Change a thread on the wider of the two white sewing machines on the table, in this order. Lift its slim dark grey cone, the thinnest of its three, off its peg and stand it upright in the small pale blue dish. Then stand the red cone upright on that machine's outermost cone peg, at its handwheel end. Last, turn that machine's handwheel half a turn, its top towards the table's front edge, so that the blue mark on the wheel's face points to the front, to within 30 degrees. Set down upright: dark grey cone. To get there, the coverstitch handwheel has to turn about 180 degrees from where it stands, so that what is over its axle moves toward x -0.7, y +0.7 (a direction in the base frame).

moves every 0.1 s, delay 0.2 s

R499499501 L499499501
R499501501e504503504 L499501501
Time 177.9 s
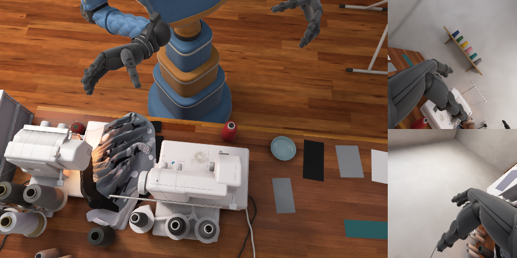C569 R452646335504485401400491497096t517487622i529606624m506607625r482607621e418681426 L568653389423502436436497577096t517513622i529394624m506393625r482393621e593670513

R499507501e510510511 L499507501e498509499
R500514501e514518514 L500514501e497518499
R500520501e514522515 L500520501e497523500
R499525501e513522515 L499525501e498523500
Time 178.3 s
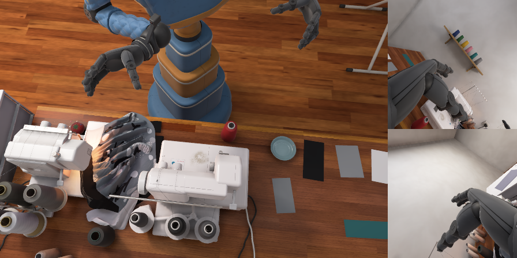C569 R452649335504486401400491497096t517487622i529606623m506607625r482607621e420683429 L568656389423502436436497577096t517513622i529394624m506393625r482393621e593671513

R499524501e511521513 L499524500e499522500
R499520501e510520509 L499520501e499522499
R499518501e508520506 L499517501e498522499
R499519501e508520507 L499518501e499522499
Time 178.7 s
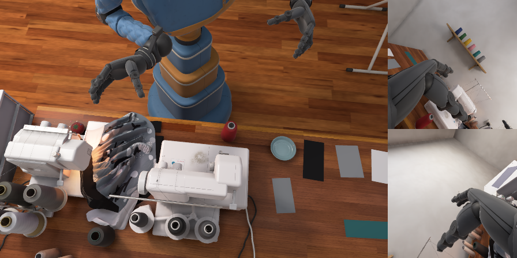C569 R452660335504486401400491497096t517487622i529606623m506607625r482607621e425692435 L568667388423501436436497577096t517513622i529394624m506393625r482393621e592681513

R499519501e509520507 L500519501e499522499
R500519501e510520507 L500520501e498523499
R499518501e510520507 L499519501e498523499
R499516501e512520508 L499516501e497524498
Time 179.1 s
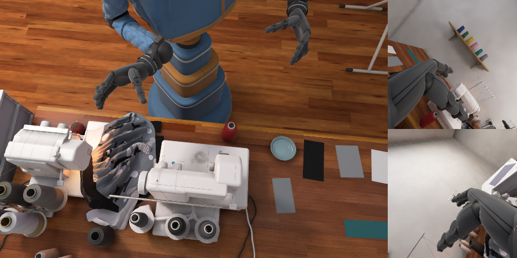C569 R452669335504486401400491497096t517487622i529606623m506607625r482607621e429701438 L568676389423501436436497577096t517513622i529394624m506393625r482393621e592691513

R499511501e513518507 L499509501e497522497
Re512510506 Le498512498
hold
hold
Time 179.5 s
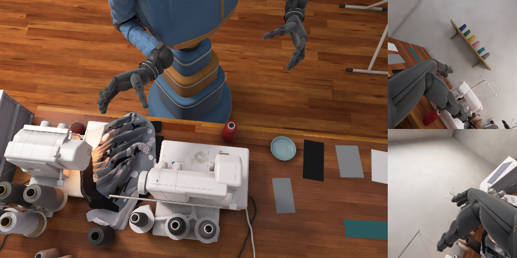C569 R452675335504486401400491497096t517487622i529606623m506607625r482607621e434710442 L568682389423501436436496577096t517513622i529394624m506393625r482393621e590701513

hold
L499500500
R499500500t500502501i500498501m500497500r500497500
R499499497500502504500t500508502i499492501m500492500r501492500e496502491
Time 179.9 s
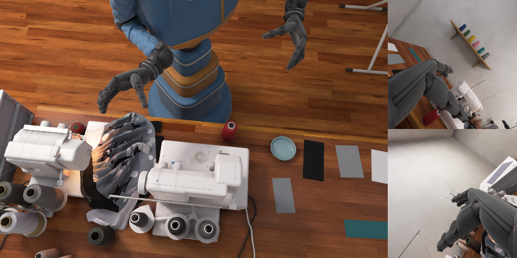C569 R452675336504485401400491497096t517487622i529606623m506607625r482607621e436710443 L568682389423501436436497577096t517513622i529394624m506393625r482393621e590702513

R499498493499505509500t500511501i499489501m500488500r501488500 L499499501
R500498490499508516500t500511501i499488500m500488500r501489500
R500498489498511523500t500511500i499490500m500489500r501489500
R500499487496514529500t500507501i500496501m500498500r501494500e493504474
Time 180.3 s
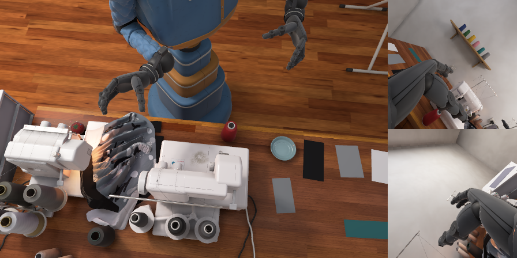C569 R452675333501485401402481502083t517497624i528596625m506597625r483597621e435711439 L568682389423501436436497577096t517513622i529394624m506393625r482393621e590702513

R500500485494515533500t500501500i500498500m500499500r500499500e487503471
R499500484493513535500t500502500i500499500m500499500r500499500e481500472
R498500484493510535500t500512500i499493500m500495500e475497473
R498501483493508536500t500500499i500499500m500498500e468492473
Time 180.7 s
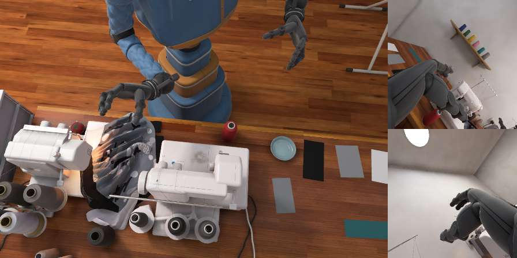C569 R452674327489475404423441524070t517504624i527589625m506592625r484590621e432713429 L568682389423501436436497577096t517513622i529394624m506393625r482393621e590702513

R497502481494506537500t500502500i500498500m500498500
R496503479497503538500t500495500i500502500
R496504477501501538500t500498500
R496507475507500536500
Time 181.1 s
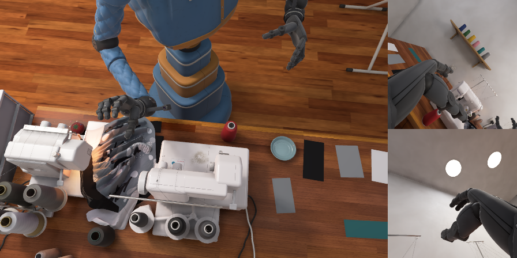C569 R452675319497460408470413539063t517508624i527586625m506588625r484589621e419710417 L568682389423501436436497577096t517513622i529394624m506393625r482393621e590702513

R496511473513500534500
R496515470522500529500
R497518468529502521500e476479500
R498517473529503511500e492494504
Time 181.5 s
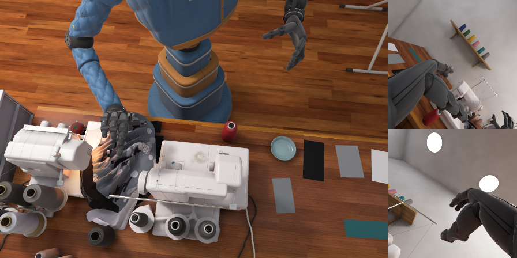C569 R451680306516477404521406526065t517506624i527587625m506588625r484589621e401699410 L568682389423501436436497577096t517513622i529394624m506393625r482393621e590702513

R499514479527503504500
R499511482525504500500
R500507487521503498500
R501504491517502497500
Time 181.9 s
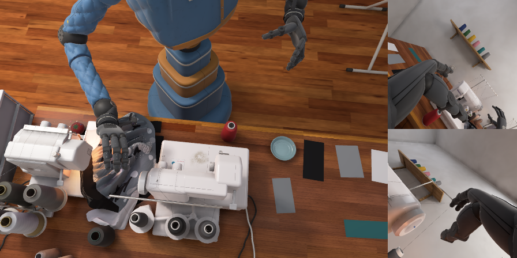C569 R450689293512521403537408485065t517506624i527587625m506588625r484589621e396695410 L568682388423502436436497577096t517513622i529394624m506393625r482393621e590702513

R502502493514502496500e582539501
R503503493514501496500e567523490
R500505492516502496500e548511483
R499507487523502493500e532504471
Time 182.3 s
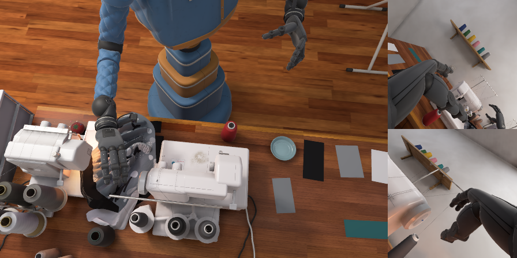C569 R450693288510547412532415458065t517506624i527587625m506588625r484589621e430713412 L568682389423501436436497577096t517513622i529394624m506393625r482393621e590702513

R498508481531502490500e511495456
R496508477536502488500e497487445
R496509476537501487500
R496510475536499486500
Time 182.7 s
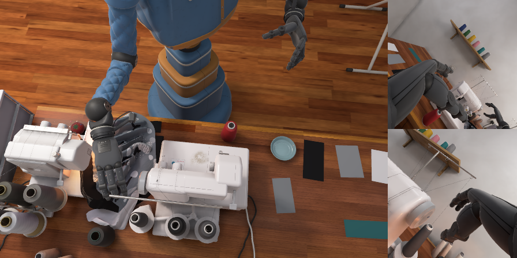C569 R450697282515574434522433429065t517506624i527587625m506588625r484589621e438713401 L568682389423501436436497577096t517513622i529394624m506393625r482393621e590702513

R496511473535498485500
R496511473530497487500
R497511474523497489500
R498510476518497491500
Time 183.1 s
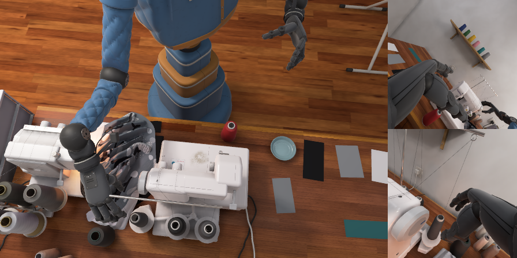C569 R449703271534592482514476404065t517506624i527587625m506588625r484589621e434702374 L568682388423502436436497577096t517513622i529394624m506393625r482393621e590702513

R498508480512498495500
R498506486506499498500
R500503494502500499500
hold
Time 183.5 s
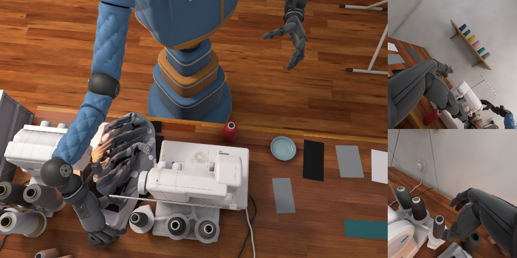C569 R449708262544589507517499401065t517506624i527587625m506588625r484589621e433686356 L568682388423502436436497577096t517513622i529394624m506393625r482393621e590702513

hold
hold
R500499501
Rt500501500i500501500m500499500r500499500
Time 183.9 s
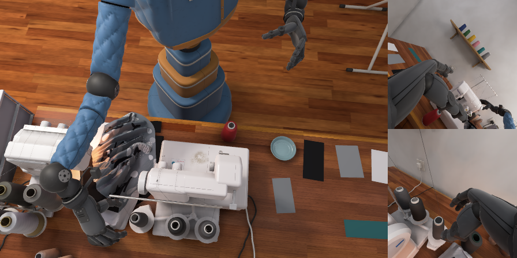C569 R449709261545589508516500401065t517506624i527587625m506588625r484589621e433683354 L568682388423502436436497577096t517513622i529394624m506393625r482393621e590702513

R502502502t500504500i500497500m500495500r500495500
R505507502
R509514502t500504500m500495500r500495500
R512520502t500504500i500497500m500495500r500495500
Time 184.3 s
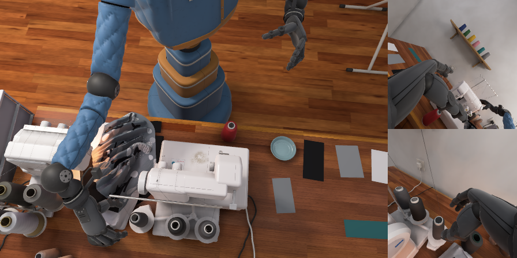C569 R450711261545589507516500401059t517508624i527585625m506584625r484585621e434684355 L568682388423502436436497577096t517513622i529394624m506393625r482393621e590702513

R513523502t500504500i500497500m500495500r500495500
R513522503t500504500i500497500m500495500r500495500
R510518503t500504500i500496500m500495500r500495500
R508513502t500504500i500495500m500495500r500495500
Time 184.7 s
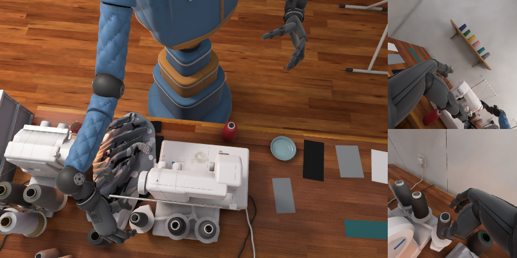C569 R454720261545589508516500401052t517512624i527582625m506579625r484580621e436686356 L568682388423502436436497577096t517513622i529394624m506393625r482393621e590702513

R505507502t500504500m500495500r500495500
Rt500504500i499494500m500495500r500495500
Rt500504500i499494500m500495500r500495500
Rt500504500i499493500m500495500r500495500
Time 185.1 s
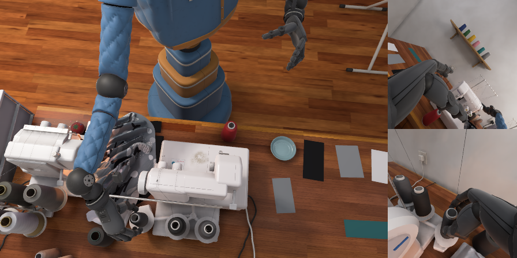C569 R457725262545589507516500401040t517517624i526577625m506572625r485573621e438689358 L568682388423502436436497577096t517513622i529394624m506393625r482393621e590702513

Rt500505500i499493500m500495500r500495500
Rt500499500i499493500m500499500r500495500
Ri499493499m500500499r500495500
Rt500507499i500496499m500497499r500495500
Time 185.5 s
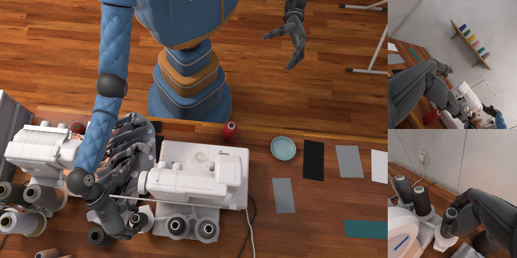C569 R457725262545589507516500401033t517519624i526569625m506568625r486567621e438689358 L568682388423502436436497577096t517513622i529394624m506393625r482393621e590702513

Rt501517497i500494498m500495499
Rt501519497i500494498m500495499
Rt501515497r500499500
Rt502516497i499491498
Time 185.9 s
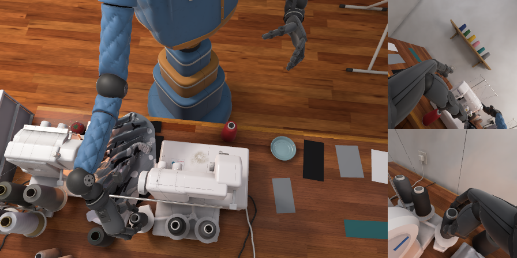C569 R457725262545589507516500401032t517519624i525567625m506568625r486562621e438689358 L568682388423502436436497577096t517513622i529394624m506393625r482393621e590702513

Rm500494498
hold
Rt502516497
Rt502517497i499490497
R500498502
R500497503t502518496
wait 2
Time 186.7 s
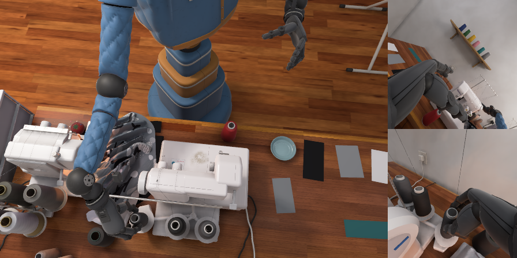C569 R457725262545589507516500401031t517520624i525567625m506568625r486561621e438689358 L568682388423502436436497577096t517513622i529394624m506393625r482393621e590702513

R500496501
R500489501
R500480501
R500468502
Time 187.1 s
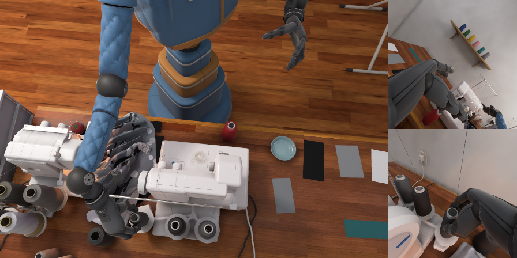C569 R457724262545589508516500401031t517520624i525568625m506568625r486561621e438689358 L568682388423502436436497577096t517513622i529394624m506393625r482393621e590702513

R500458502t502518496i499489497m500493497
R499453502t502520495i499488497m500492497
R496455504e500490491
R488465511
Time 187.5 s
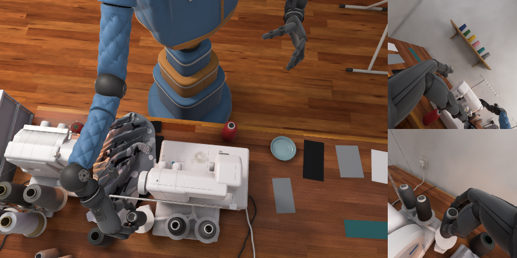C569 R457710262545589507516500401031t517520624i525568625m506568625r486561621e437686356 L568682388423502436436497577096t517513622i529394624m506393625r482393621e590702513

R480475519t503520495
R475484531
R475492542
R483502549
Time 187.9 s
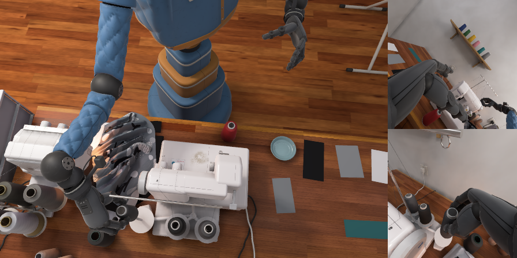C569 R452697266545589507516500401031t517521624i525568625m506568625r486561621e434686356 L568682388423502436436497577096t517513622i529394624m506393625r482393621e590702513

R494508552
R503512553501499500500
R508514552
R514515551
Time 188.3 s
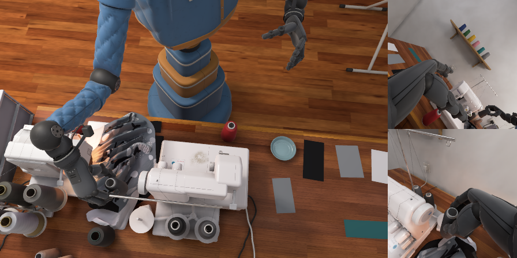C569 R444698286545589506516499401031t517521623i525568625m506568625r486561621e430697369 L568682389423502436436497577096t517513622i529394624m506393625r482393621e590702513

R520513549501498500500e517523540
R528511546
R535508541e513515538
R542505534e498510535
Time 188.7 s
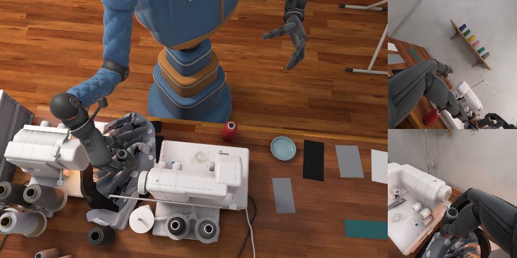C569 R449704308544589507517499401030t517521623i525568625m506568625r486561621e434709387 L568682388423502436436497577096t517513622i529394624m506393625r482393621e590702513

R546502528e486504528
R549500521500499499500e489501516
R551497515e494499504
R553496512e507501495
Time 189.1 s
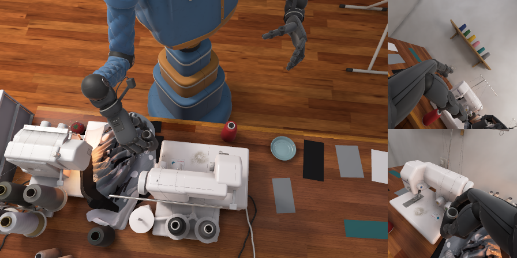C569 R467707323544590508518500402030t517521623i525568625m506568625r486561621e434713402 L568682389423501436436497577096t517513622i529394624m506393625r482393621e590702513

R553494510500499500500e512501488
R553494509e513499484
R552494509500499499500
R552495508e524500484
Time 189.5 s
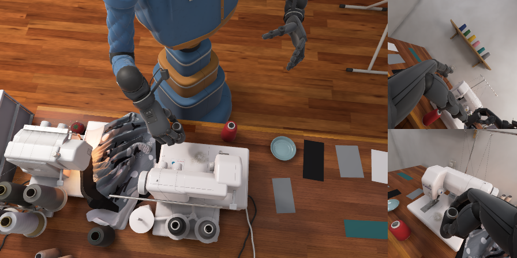C569 R490706329544590508519500402030t517521623i525568625m506568625r486561621e435713401 L568682389423501436436497577096t517513622i529394624m506393625r482393621e590702513

R553496508e522498481
R553498507e521495479
R552500505e523494480
R552502503500499499500e524493480
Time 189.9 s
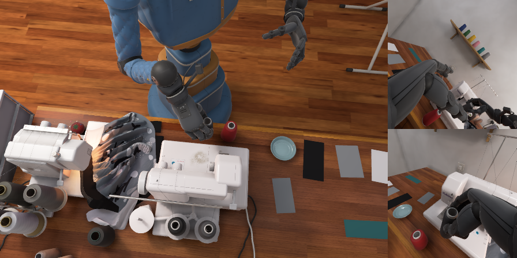C569 R514705333544589509519500402030t517521623i525568625m506568625r486561621e445713394 L568682389423501436436497577096t517513622i529394624m506393625r482393621e590702513

R553504503e525491480
R552507501e524489479
R552509500500499500500e524487478
R551511498e526486479
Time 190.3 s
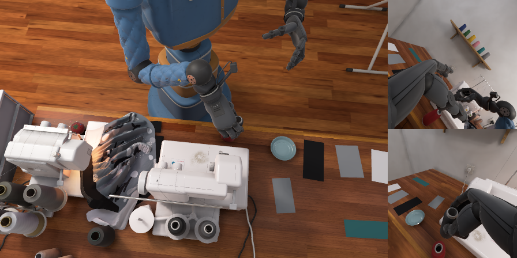C569 R538706335544589509520500402030t517521623i525568625m506568625r486561621e456709385 L568682389423501436436497577096t517513622i529394624m506393625r482393621e590702513

R551512497e526483479
R550513496e526479477
R549515495e526476476
R546520494e528476481
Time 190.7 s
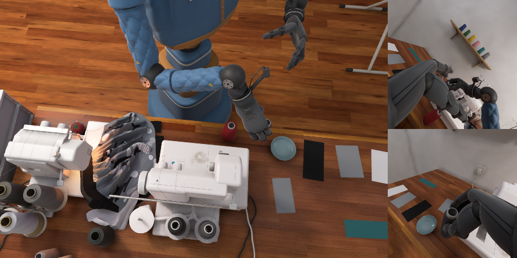C569 R562712334543590510521500402031t517521623i525568625m506568625r486561621e467703376 L568682389423501436436497577096t517513622i529394624m506393625r482393621e590702513

R542523494500499499500e531481494
R532529496e527490505
R521534498e520497509
R509529499
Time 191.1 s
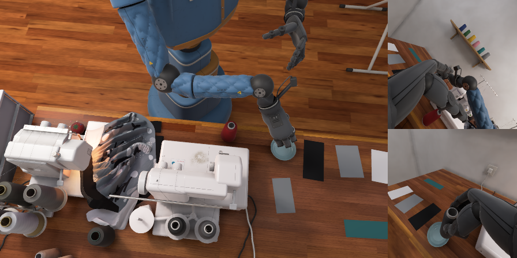C569 R583721332543590510522500402030t517521623i525568625m506568625r486561621e480693369 L568682389423501436436497577096t517513622i529394624m506393625r482393621e590702513

R502519500
R500509501
R499502501
hold
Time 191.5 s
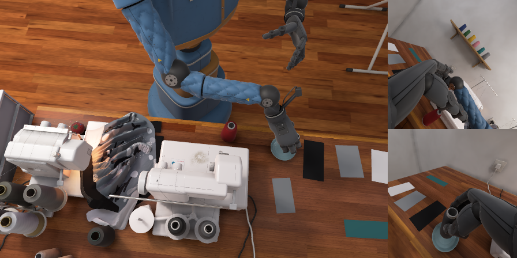C569 R589734331544589510522500402030t517521623i525568625m506568625r486561621e486693372 L568682389423501436436497577096t517513622i529394624m506393625r482393621e590702513

hold
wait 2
R497499500
hold
hold
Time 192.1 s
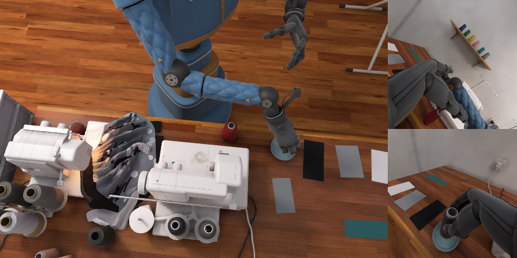C569 R589735331544589510522500402030t517521623i525568625m506568625r486561621e486693373 L568682389423501436436497577096t517513622i529394624m506393625r482393621e590702513

R499498500
hold
R499499500
R500504501499500499500
R501510502498500499500
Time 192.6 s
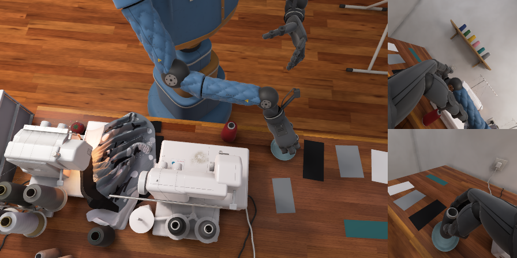C569 R588735331544589510522500402030t517521623i525568625m506568625r486561621e485693372 L568682389423501436436497577096t517513622i529394624m506393625r482393621e590702513

R500515503
R500515502
R500513501
R499509500t502520496m500491497
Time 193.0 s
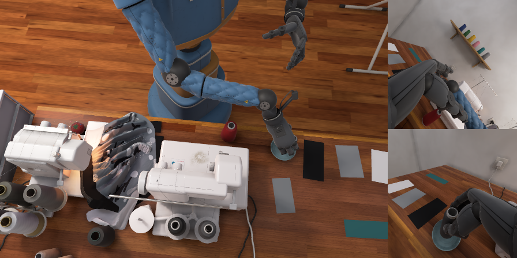C569 R589742331544589508522498402030t517521623i525568625m506568625r486561621e486694375 L568682389423501436436497577096t517513622i529394624m506393625r482393621e590702513

hold
hold
hold
R499499500t502515497i499491498m500493498
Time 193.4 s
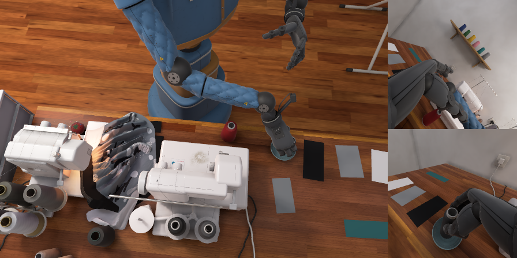C569 R589744331545589509522498402031t517520624i525568625m506568625r486561621e487694375 L568682389423501436436497577096t517513622i529394624m506393625r482393621e590702513

R499499500500499500500t501505499i500497499m500498499
Rt500499500i500501500m500501500r500501500
R498498501t500499500i500501500m500501500r500502500
R497492501500501500500t500499500i500502500m500502500r500503500
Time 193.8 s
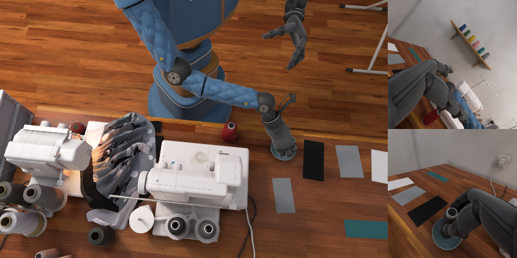C569 R589745331544589509523498403032t517519624i525568625m506568625r486561621e487694375 L568682389423501436436497577096t517513622i529394624m506393625r482393621e590702513

R495484500500502500500t500498500i500502500m500503500r500503500
R493474499500502500500t500495500i501507500m500506500r499507500
R490467500500502500500t500491500i501512500m500511500r499516500e491498491
R484465502500503501500t500488500i501515500m500515500r498521500e486499490
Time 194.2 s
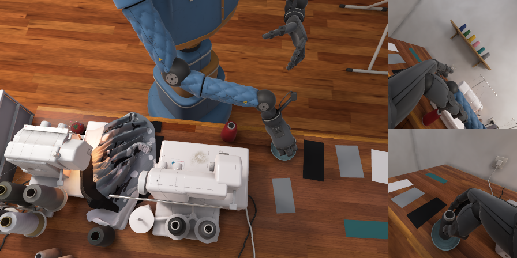C569 R588740331544589508521498402037t517517624i526571625m506571625r486565621e486695375 L568682389423501436436497577096t517513622i529394624m506393625r482393621e590702513

R476469504500503501500t500487500i501515500m500515500r498517500
R466479507501503501500t500492500r499513500
R458487510501504501500m500505500
R453493512501504501500
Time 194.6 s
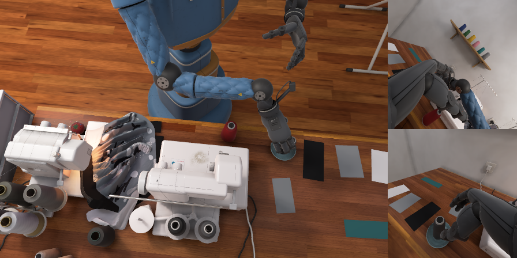C569 R577726332544590506516498401070t517503624i527590625m506589625r484588621e476697371 L568682389423501436436497577096t517513622i529394624m506393625r482393621e590702513

R452497513500504501500
R452500513500504501500t500501500e458509504
R452502514501504501500e458507504
R452505515501504501500e457506508
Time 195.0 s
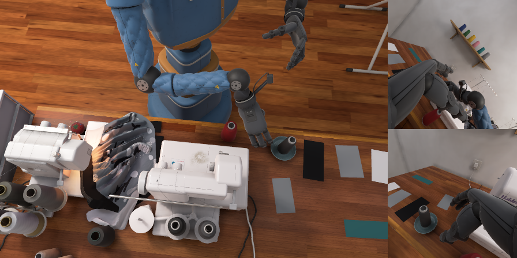C569 R559724337543590503510499401072t517502624i528591625m506591625r483591621e462701372 L568682389423501436436497577096t517513622i529394624m506393625r482393621e590702513

R453508515501503501500e457504511
R457510515500503501500e460502511
R463511514500503501500
R473508510
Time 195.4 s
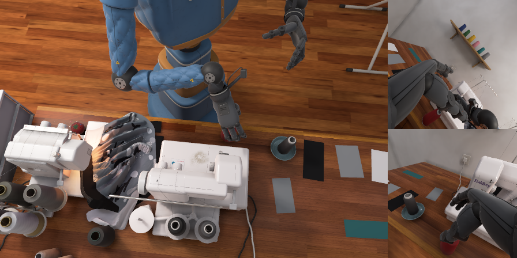C569 R539726342543590502505500400072t517503624i528591625m506591625r483591621e443704375 L568682389423501436436497577096t517513622i529394624m506393625r482393621e590702513

R483505506
R491503504
hold
hold
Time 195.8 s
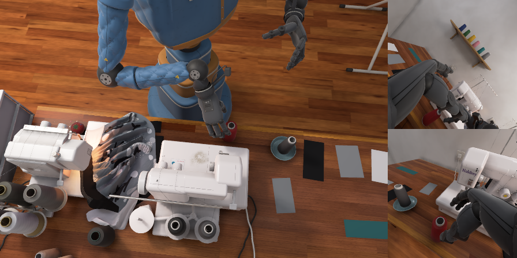C569 R528730346542591501503500400072t517503624i528591625m506591625r483591621e431704379 L568682389423501436436497577096t517513622i529394624m506393625r482393621e590702513

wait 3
R501499501500501500500
hold
R500499501500500500500
hold
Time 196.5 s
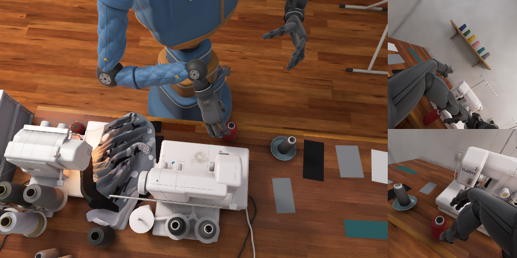C569 R528730346542591501502500400072t517503624i528591625m506591625r483591621e430704379 L568682389423501436436497577096t517513622i529394624m506393625r482393621e590702513

hold
R501504501t500504500i500498500m500495500r500496500
R504510501
R508516501t500504500m500495500r500496500
R509521500t500504500i500498500m500495500r500496500
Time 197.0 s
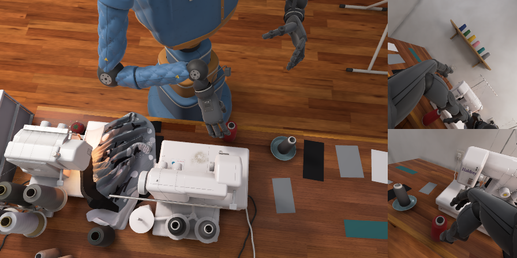C569 R528731346542591501502500400070t517503624i528591625m506590625r483591621e431704380 L568682389423501436436497577096t517513622i529394624m506393625r482393621e590702513

R510522500t500504500m500495500r500496500
R509520501t500504500i500498500m500495500r500496500e508503502
R508516501t499504500i500498500m500495500r500495500
R505511500t499504500i500498500m500495500r500495500
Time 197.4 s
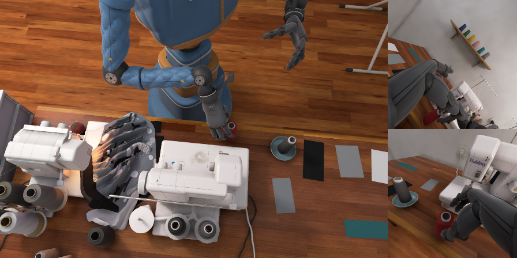C569 R533740346542591501502500400060t517508624i527588625m506583625r484585621e434707382 L568682389423501436436497577096t517513622i529394624m506393625r482393621e590702513

R503505501t500504500i500498500m500495500r500495500
Rt500503500i500498500m500494500r500495500
Rt500504500i500497500m500499500r500494500
Rt500499500r500494500
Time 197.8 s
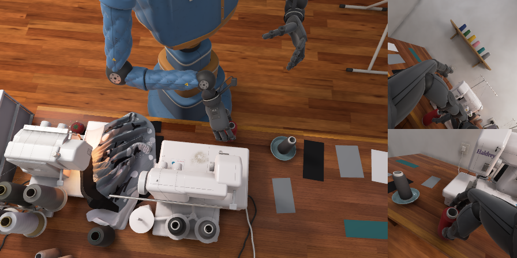C569 R535746346542591501502500400052t517513624i527586625m506577625r485579621e436707383 L568682389423501436436497577096t517513622i529394624m506393625r482393621e590702513

Ri500497500r501494500
Ri500497500r501494499
Ri500496500r501494500
Ri500496500r501494500
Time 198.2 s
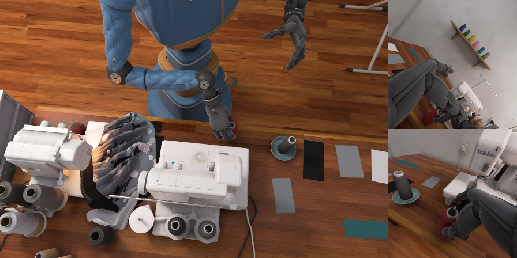C569 R535746346542591501502500400050t517513624i527583625m506576625r485572621e437707383 L568682389423501436436497577096t517513622i529394624m506393625r482393621e590702513

Ri500495500r500495500
Ri499494500r501494500
Ri499494500r501494500
Ri499493500r500495500
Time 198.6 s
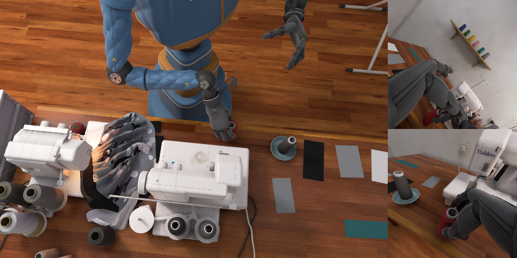C569 R535746346542591501502500400048t517513624i526578625m506576625r486565621e437707383 L568682389423501436436497577096t517513622i529394624m506393625r482393621e590702513

Rt500505499i500496499m500498499r499506500
Rt501513499i500494498m500496499r499509500
Rt502521497i499491498m500495499
Rt502522497i499488498m500495499
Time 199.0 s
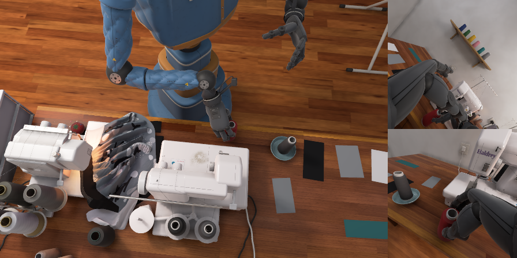C569 R535746346542591501502500400045t516512624i526573625m506576625r486561621e436707383 L568682389423501436436497577096t517513622i529394624m506393625r482393621e590702513

R499497500t502521496i499486497m500493498r500499500
R499491500m500492498
R499481500500499499500
R498468500
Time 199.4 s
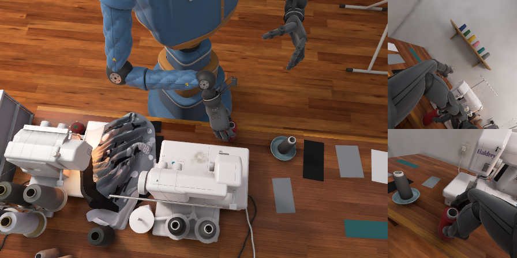C569 R535746346542591501502500400042t516516624i526573625m506575624r486568621e436707383 L568682389423501436436497577096t517513622i529394624m506393625r482393621e590702513

R497457498
R493451495500499501500e502490482
R490451492e499487478
R486455489500499500500
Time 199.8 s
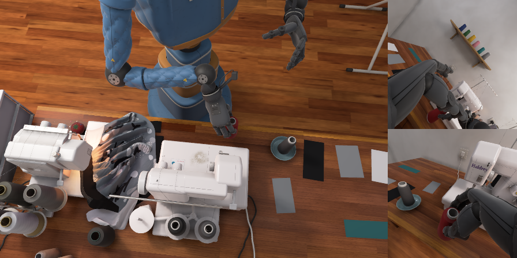C569 R535733346543590501503500400041t516516623i526573625m506575624r486567621e436706380 L568682389423501436436497577096t517513622i529394624m506393625r482393621e590702513

R482461487
R477463483500499500500
R471464481500498500500
R466464480500498500500
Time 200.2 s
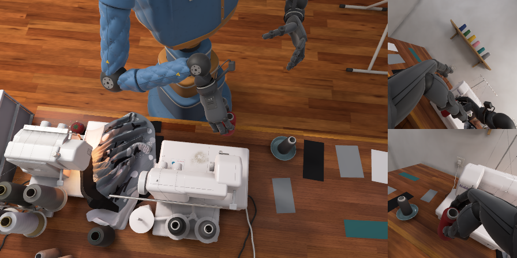C569 R529714341542591502504500400041t516516623i526573625m506575624r486567621e434700372 L568682389423501436436497577096t517513622i529394624m506393625r482393621e590702513

R462466481e467473486
R459468481500499500500e462471490
R457470482500498500500
R456472483
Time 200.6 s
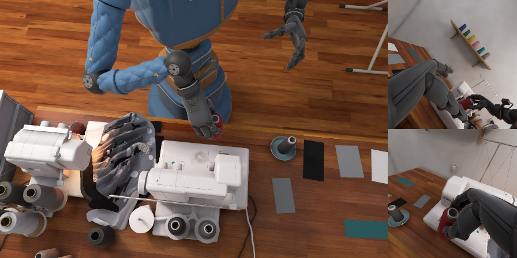C569 R515699332542591503507500400041t516516623i526573625m506575624r486567621e422691365 L568682389423501436436497577096t517513622i529394624m506393625r482393621e590702513

R455473484500499500500
R454474484500499500500
R454475484500499500500
R453476484499499501500t504521496
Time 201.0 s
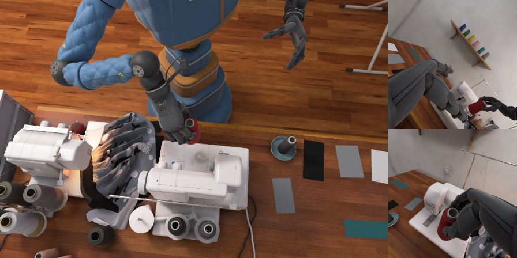C569 R495687323543590504509500400041t516516623i526573625m506575624r486567621e404678366 L568682389423501436436497577096t517513622i529394624m506393625r482393621e590702513

R453476483499499501500
R453478481500499500500
R453482479500499500500
R454490474500499500500
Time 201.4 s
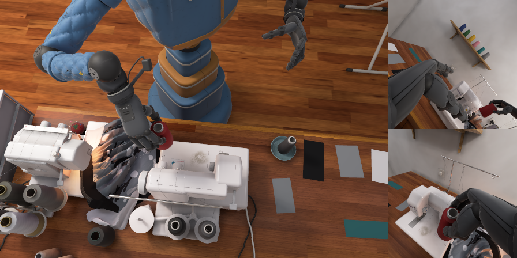C569 R475677316542591505511500401041t517516623i526573625m506574624r486567621e395675374 L568682389423502436436497577096t517513622i529394624m506393625r482393621e590702513

R457498469500498501500
R463507465
R469515462499499500500
R477524461499499500500
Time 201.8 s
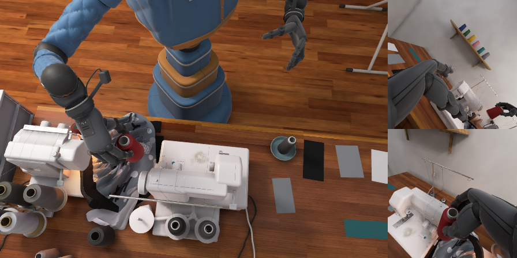C569 R455673303542590506514500401041t517516623i526573625m506574624r486567621e393675376 L568682388423502436436497577096t517513622i529394624m506393625r482393621e590702513

R484529461
R490532462499500501500
R496534463499499501500
R506532465
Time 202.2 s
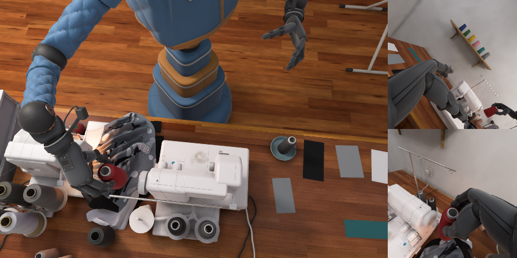C569 R443685283542590507516500401041t517516623i526573625m506574624r486567621e396672370 L568682388423502436436497577096t517513622i529394624m506393625r482393621e590702513

R515527468
R524521473
R530516477t502521496
R527510484
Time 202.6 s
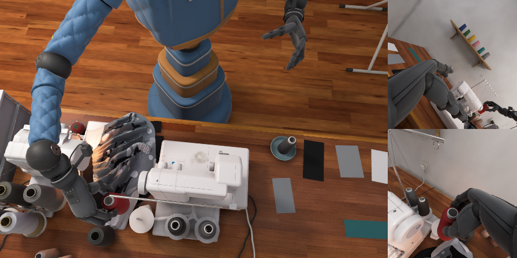C569 R446698269542591508518501402041t517516623i526573625m506574624r486567621e402670363 L568682388423502436436497577096t517513622i529394624m506393625r482393621e590702513

R519505490
R510501496
R504498500
hold
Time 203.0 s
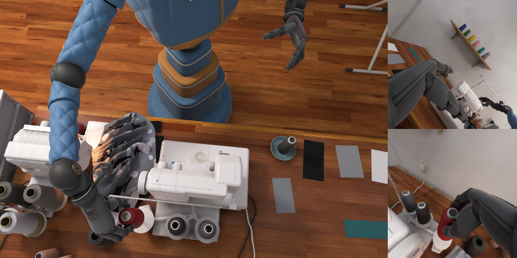C569 R456704261542591508517500401041t517516623i526573625m506574624r486567621e412672356 L568682388423502436436497577096t517513622i529394624m506393625r482393621e590702513

hold
R501498502
hold
R501501503
R501506504500500501500
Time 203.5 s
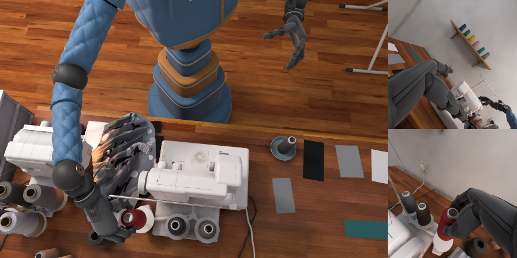C569 R457704261542591507517500401041t517516623i526573625m506574624r486567621e413672355 L568682388423502436436497577096t517513622i529394624m506393625r482393621e590702513

R500513505
R500520504
R500525503
R501526502
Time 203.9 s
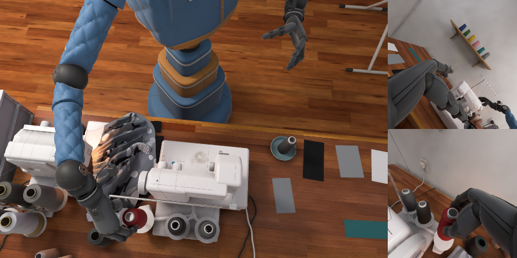C569 R457708262541591507517500401041t517516623i526573625m506574624r486567621e413673356 L568682388423502436436497577096t517513622i529394624m506393625r482393621e590702513

R501523502
R500518502
R500513501
R500509501
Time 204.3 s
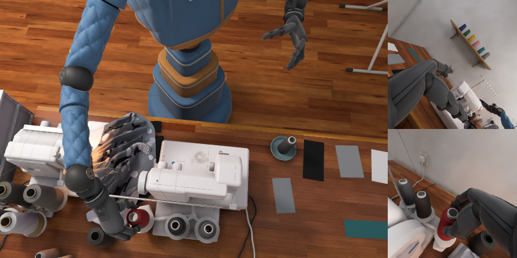C569 R458719262541591507517500401041t517516623i526573625m506574624r486567621e415678358 L568682388423502436436497577096t517513622i529394624m506393625r482393621e590702513

R500505502
R500500502499500501500
hold
hold
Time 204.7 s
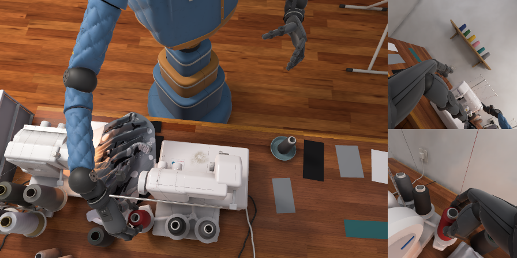C569 R457725262541591507517500401041t517516623i526573625m506574624r486567621e417679358 L568682388423502436436497577096t517513622i529394624m506393625r482393621e590702513

R500498501
Rt501516498i499489498m500494499
Rt500505500i500496500m500498500
R500499502500499500500t500499500i500501500m500501500r500501500
Rt500499500i500501500m500501500r500502500
R500498502501500500500t500499500i500502500m500502500r500503500
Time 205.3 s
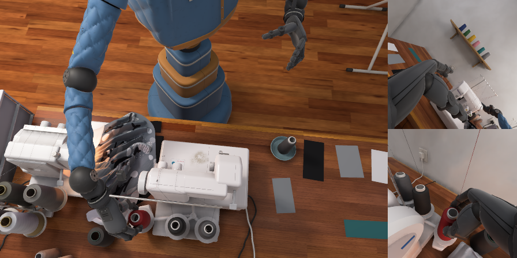C569 R457725262540591507517500401042t516515624i526573625m506575625r486567621e417679358 L568682388423502436436497577096t517513622i529394624m506393625r482393621e590702513

R497492501503502499500t500498500i500502500m500502500r500503500
R493486500505503498500t500495500i501507500m500506500r499507500
R488478500508505497500t500491500i501512500m500511500r499512500
R485473500511507495500t500487500i501516500m500515500r498518500
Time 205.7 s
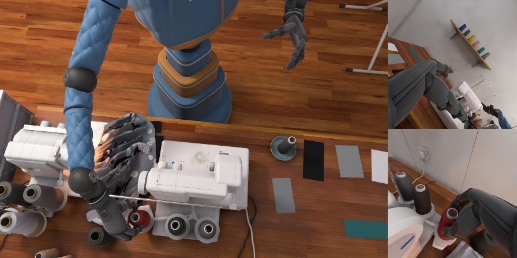C569 R457724262541591509517502401047t516513624i526576625m506577625r485569621e417679358 L568682388423502436436497577096t517513622i529394624m506393625r482393621e590702513

R486473503513507495500t500488500i501514500m500514500r499516501
R490478507514507495500r499515499
R494482511514508494500t501497500r499509499
R496485515515508494500i500501499
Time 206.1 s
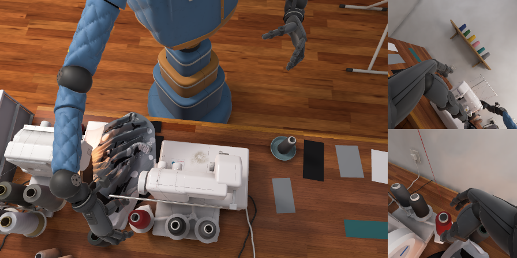C569 R451714262547586519508517402075t516500624i528592625m506592625r484587622e416672354 L568682388423502436436497577096t517513622i529394624m506393625r482393621e590702513

R498487520515507495500
R501487524514507495500
R502488528514507495500
R504489530514507494500
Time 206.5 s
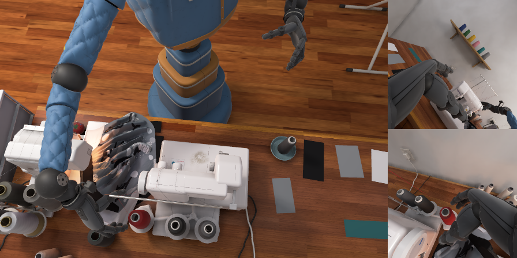C569 R450707268557576531499538408082t517497624i528596625m506596625r483596621e413669354 L568682388423502436436497577096t517513622i529394624m506393625r482393621e590702513

R510492528512506495500
R516495525509505496500
R520500518505502498500
R522503511502500499500
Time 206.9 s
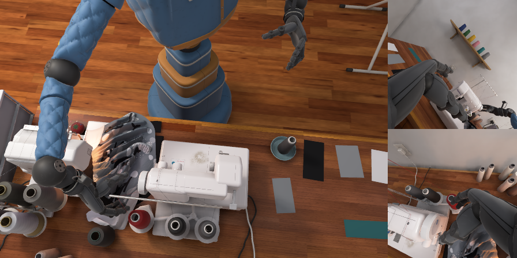C569 R452703280566564538493556418082t517497624i528596624m506596625r483596621e407671359 L568682389423502436436497577096t517513622i529394624m506393625r482393621e590702513

R520504506
R515503503
R508501502
hold
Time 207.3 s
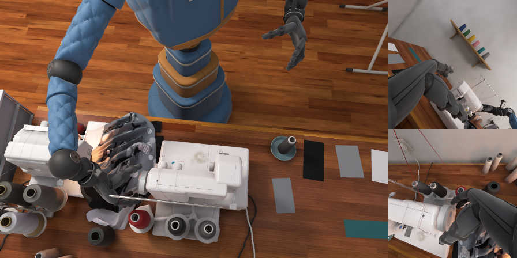C569 R461705286568561540492561421082t517497624i528596624m506596625r483596621e408675361 L568682388423502436436497577096t517513622i529394624m506393625r482393621e590702513

hold
R500498502
Rt500502500i500496500m500497500r500497500
Rt500504500i499494500m500495500r500495500
Ri499494500r501495500
Rt500504500i499494500m500495500r500495500
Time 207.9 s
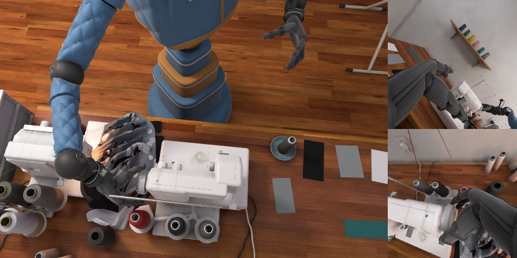C569 R463705286568561540492561421079t517498624i528594624m506594625r483595621e408675361 L568682388423502436436497577096t517513622i529394624m506393625r482393621e590702513

Rt500504500i499494500m500495500r500495500
Ri499494500m500495500r500495500
Rt499504500i500499500m500495500r500495500
Rt499504500m500495500r500495500
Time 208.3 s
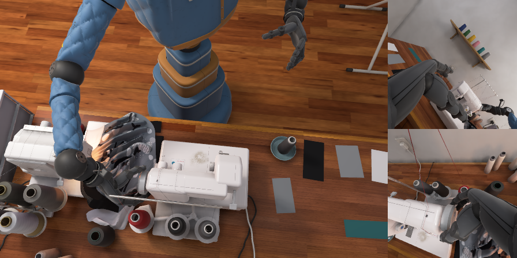C569 R463705286568561540492561421069t517503624i527587624m506589625r484589621e408675361 L568682388423502436436497577096t517513622i529394624m506393625r482393621e590702513

Rm500495500r500495500
Rt500499500i500498500m500499500r500495500
Rt500507500i499494500m500498499
Rt501515500i499489500m500496499
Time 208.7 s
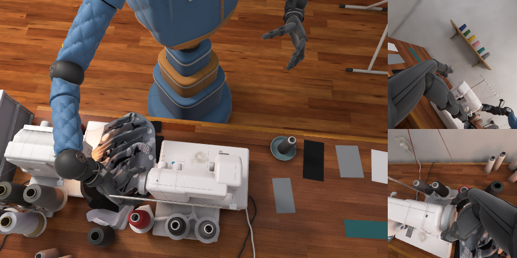C569 R463705286568561540492561421063t517505624i527587624m506584625r484583621e408675361 L568682388423502436436497577096t517513622i529394624m506393625r482393621e590702513

R500498502499500500500t501521499i499488500m500494499
R500497503492500501500t501519499
R500497503484500502500t501520498i499487499m500494499r500498500
R500497504479500502500i499486499
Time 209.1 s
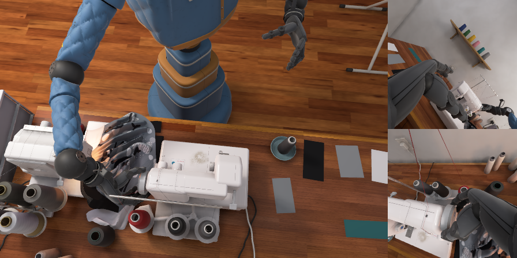C569 R463705286568562539492559420060t517507624i527586625m506583624r484580621e408675361 L568682388423502436436497577096t517513622i529394624m506393625r482393621e590702513

R501497504476500502500r500499500
R501497505474500502500
R501497505472500503500
R501498505471500503500
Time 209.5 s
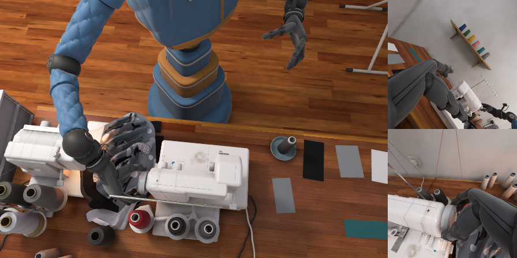C569 R463705286566574516490529405060t517507624i527585625m506583624r485578621e402681370 L568682389423502436436497577096t517513622i529394624m506393625r482393621e590702513

R500498505470499503500
R500498505470499503500
R501498505470500503500
R501499505470500503500
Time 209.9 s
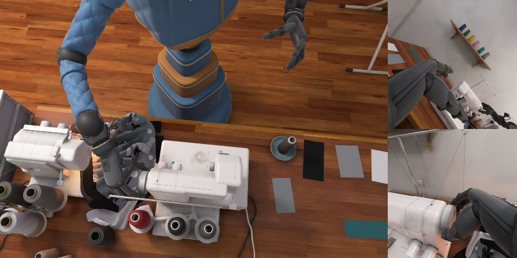C569 R463705287562576481490484402060t517507624i527585625m506583624r485578621e401691386 L568682388423502436436497577096t517513622i529394624m506393625r482393621e590702513

R500499505471499503500
R500499504473499503500
R500499504475500502500
R500499503478500502500
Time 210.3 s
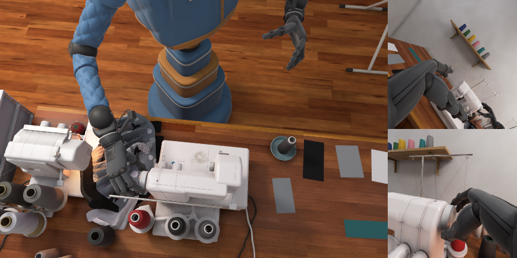C569 R463705287559563450492443419060t517507624i527585625m506582624r485578621e405700400 L568682388423502436436497577096t517513622i529394624m506393625r482393621e590702513

R500499503482499502500
R500498502490499501500
hold
R500497501499500500500
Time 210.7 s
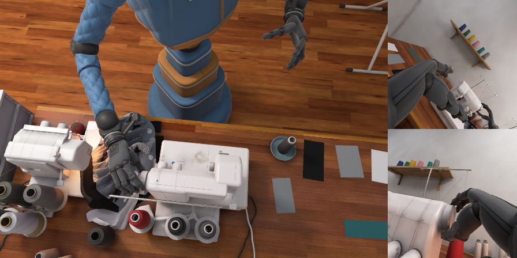C569 R463705288558547433494421439060t517507624i527585625m506582624r485578621e405701404 L568682388423502436436497577096t517513622i529394624m506393625r482393621e590702513

hold
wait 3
Rt500510500i500494500m500498500
R500497502499499500500t500501500i500501500m500501500
Rt500499500r500501500
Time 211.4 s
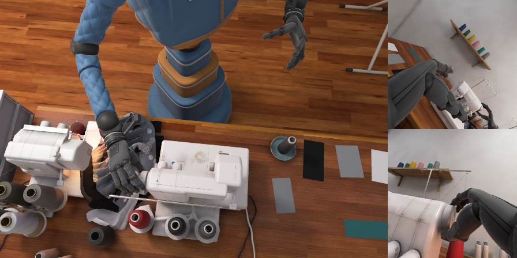C569 R463705288558546432494420440060t517506624i527585625m506582624r485578621e405701404 L568682388423502436436497577096t517513622i529394624m506393625r482393621e590702513

R500498501501500500500t500499500i500502500m500502500r500502500
R500497500509500499500t500499500i500503500m500503500r500503500
R499496499519499498500t500499500i500503500m500503500r500504500
R499496499525499498500t500493500i501508500m500511500r499513500
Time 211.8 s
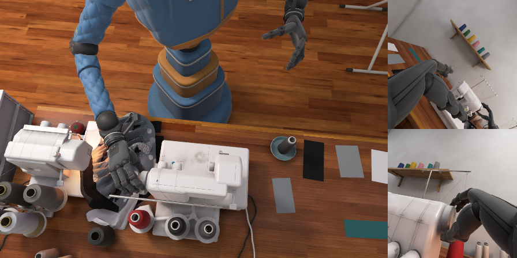C569 R463705287558549435493423436065t516503623i527587625m506584624r484580621e405701403 L568682389423502436436497577096t517513622i529394624m506393625r482393621e590702513

R499497499528500498500t501492500r499514500
R500497498531500497500t501495500m500508500r499511500
R500497497533500496500t501500500i500502500e489481467
R499498497534500497500t500502500
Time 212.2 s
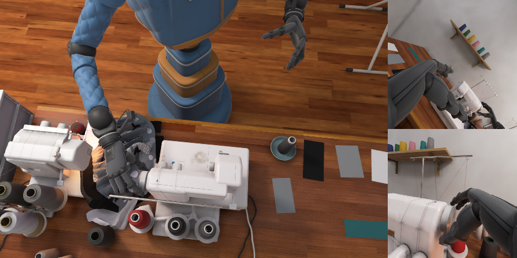C569 R463705287561567457492451413081t517496623i528594625m506594624r483593621e404699400 L568682389423501436436497577096t517513622i529394624m506393625r482393621e590702513

R498499497535500497500
R499498497535500497500
R499498497533499497500
R499499498531499498500
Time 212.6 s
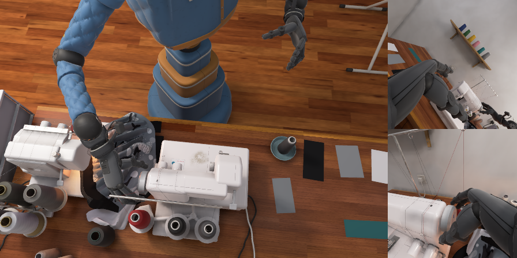C569 R463705286565576501491509401081t517498624i528595625m506595624r483595621e400686379 L568682388423502436436497577096t517513622i529394624m506393625r482393621e590702513

R499500498529500498500
R499499498525501498500
R499499499520500498500
R499499501511500499500
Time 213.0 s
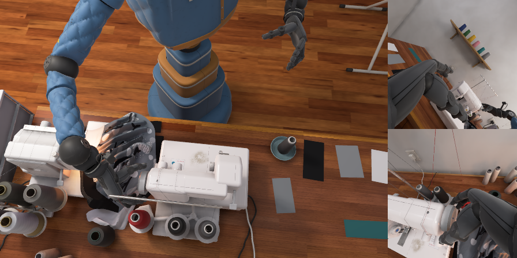C569 R463705286567567531492548413081t517498624i528595625m506595624r483595621e403677367 L568682388423502436436497577096t517513622i529394624m506393625r482393621e590702513

R500498502503500500500
hold
hold
hold
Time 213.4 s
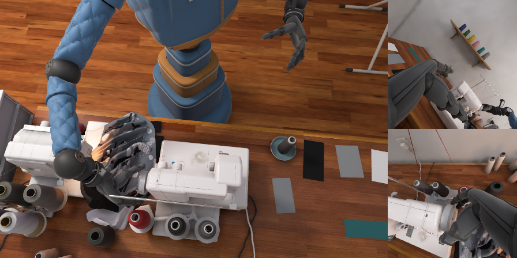C569 R463705286568561540493560421081t517498624i528595625m506595624r483595621e407673361 L568682388423502436436497577096t517513622i529394624m506393625r482393621e590702513

hold
hold
R501498502
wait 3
Rt500505500i500495500m500495500r500495500
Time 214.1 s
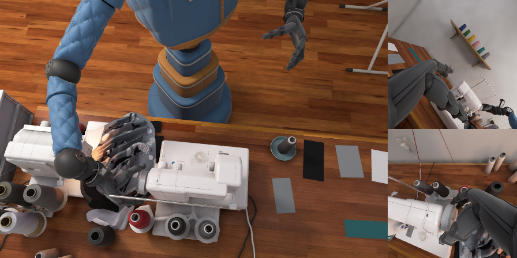C569 R463705286568561540493560420081t517498624i528595625m506595624r483595621e407673361 L568682388423502436436497577096t517513622i529394624m506393625r482393621e590702513

hold
Rt500505500i500495500m500495500r500495500
Rt500505500i500495500m500495500r500495500
Rt499505500i500495500m500495500r500495500
Rt499505500i500495500m500495500r500495500
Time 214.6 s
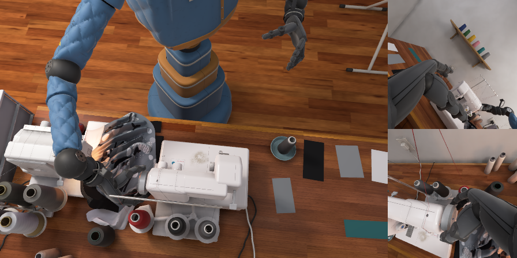C569 R463705286568561540493560420070t517503624i527590625m506590624r484590621e407673361 L568682388423502436436497577096t517513622i529394624m506393625r482393621e590702513

Rt500505500i500501500m500495500r500495500
Rt500499500m500495500r500495500
R500498502t500506500i500496500m500499500
Rt501514500i499491500m500497500
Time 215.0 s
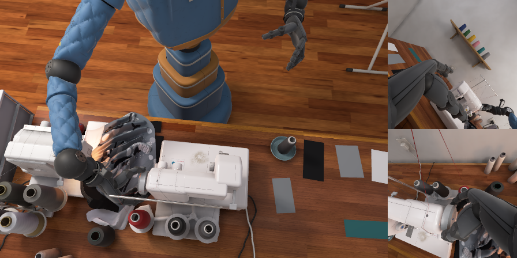C569 R463705286568561540493560420063t517507624i527589625m506585624r484584621e407673361 L568682388423502436436497577096t517513622i529394624m506393625r482393621e590702513

Rt501521498i499487499m500495499
Ri499489500
R500499502496500500500t501520498i499487500m500493499r500499500
R500498502489500501500r500498500
R500498503482500502500
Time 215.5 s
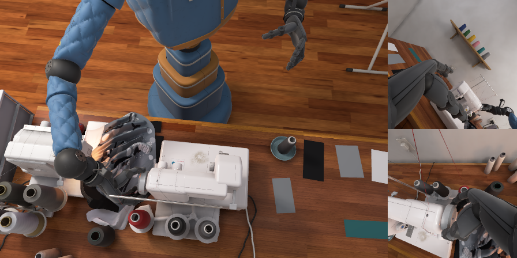C569 R463705286568562539493558419060t517509624i527587625m506585624r484581621e406674361 L568682388423502436436497577096t517513622i529394624m506393625r482393621e590702513

R500499504478500502500
R500499504475500503500
R501499504473500503500
R501499504471500503500
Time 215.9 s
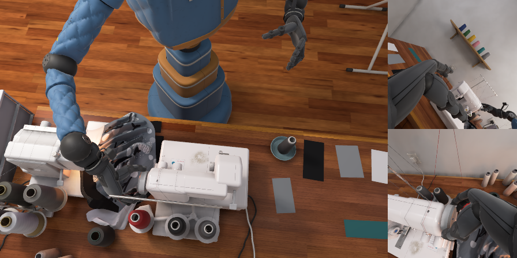C569 R463705287566572520491535407060t517509624i527587625m506584624r485579621e401677368 L568682389423501436436497577096t517513622i529394624m506393625r482393621e590702513

R500500505470500503500
R500500505469500503500
R500500504469499503500
R500500504469499503500
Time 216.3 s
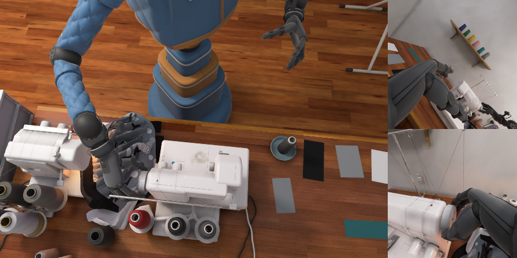C569 R463705287563576482490485402060t517509624i527586625m506584624r485579621e399690387 L568682389423501436436497577096t517513622i529394624m506393625r482393621e590702513

R500500504470500503500
R500500503471500503500
R500500503473500503500
R500500502476500502500
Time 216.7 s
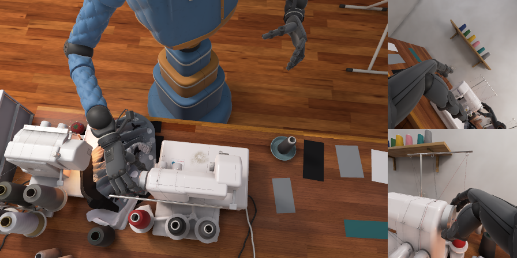C569 R463705288560566454492448415060t517508624i527586625m506583624r485579621e402698398 L568682389423502436436497577096t517513622i529394624m506393625r482393621e590702513

R500500501479500502500
R500499501485500501500
hold
R500498500498500500500
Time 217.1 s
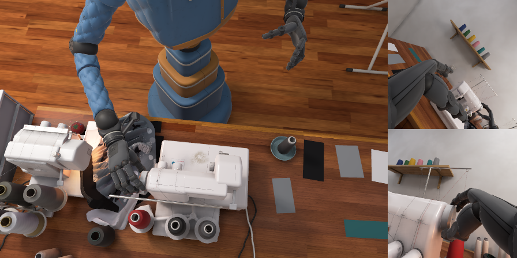C569 R463705288558548435494422437060t517508624i527586625m506583624r485579621e405701404 L568682389423501436436497577096t517513622i529394624m506393625r482393621e590702513

hold
hold
Rt500511500i500494500m500498500
R500497500499499500500t501500500i500499500m500499500
Rt500499500i500501500m500501500r500501500
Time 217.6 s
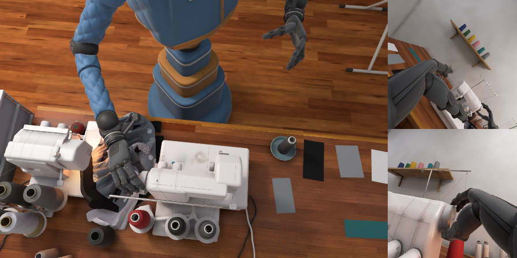C569 R463705288558546433494420440060t517508624i527586625m506583624r485579621e405701404 L568682389423501436436497577096t517513622i529394624m506393625r482393621e590702513

R500498500499500500500t500499500i500502500m500502500r500502500
Rt500499500i500503500m500503500r500503500
R500498502t500499500i500503500m500504500r500504500
R498497506t500492500i501509500m500510500r499513500
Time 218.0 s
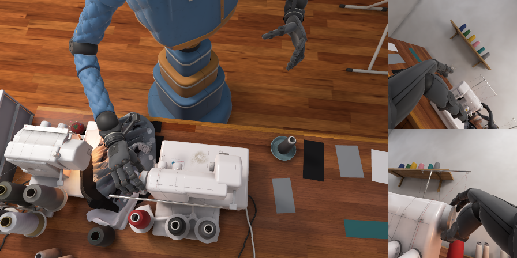C569 R463705288558546433494420441064t517505624i527588625m506585624r484581621e405701403 L568682388423502436436497577096t517513622i529394624m506393625r482393621e590702513

R495497513501500500500t500486499i501513499m500514500r499515500
R493496523t500489499i501510499m500512500r499513500
R491492531t500495500i500504500r499509500
R491485535
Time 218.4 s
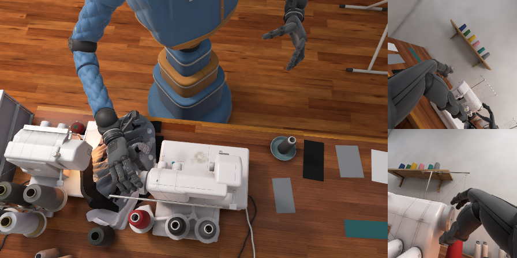C569 R462705292558546433494420440087t517494623i528599625m506597624r483595621e404700406 L568682388423502436436497577096t517513622i529394624m506393625r482393621e590702513

R493478536
R496471534
R498466531
R499466528
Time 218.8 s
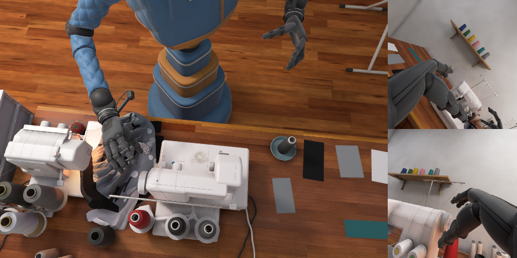C569 R458697307558546433494420440092t517492623i529601625m506601624r483601621e400698420 L568682389423501436436497577096t517513622i529394624m506393625r482393621e590702513

R499470524
R499478518
R500486512
R500492506
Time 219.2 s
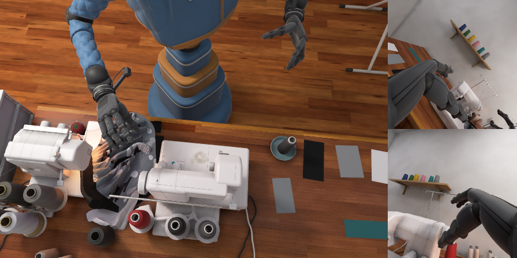C569 R457684318558546433494420440092t517492623i529601625m506601624r483601621e399696432 L568682389423501436436497577096t517513622i529394624m506393625r482393621e590702513

hold
hold
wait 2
R499499501
R499499500
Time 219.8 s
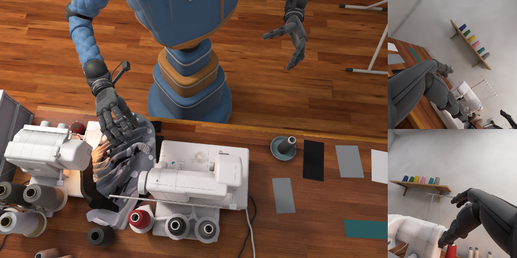C569 R457681320558546433494420440092t517492623i529601625m506601624r483601621e398695434 L568682389423502436436497577096t517513622i529394624m506393625r482393621e590702513

hold
hold
hold
hold
hold
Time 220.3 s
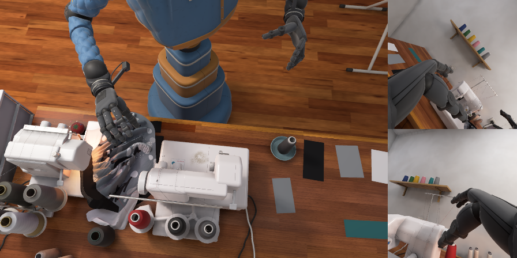C569 R457682319558546433494420440092t517492623i529601625m506601624r483601621e398695434 L568682389423501436436497577096t517513622i529394624m506393625r482393621e590702513

hold
hold
hold
hold
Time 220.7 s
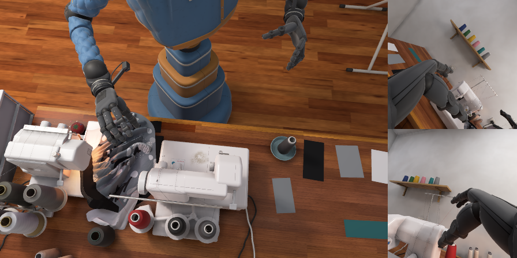C569 R457681320558546433494420440092t517492623i529601625m506601624r483601621e398695434 L568682389423501436436497577096t517513622i529394624m506393625r482393621e590702513

hold
hold
hold
hold
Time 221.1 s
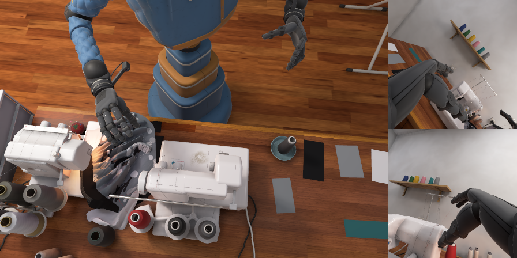C569 R457681320558546433494420440092t517492623i529601625m506601624r483601621e398695434 L568682389423501436436497577096t517513622i529394624m506393625r482393621e590702513

done
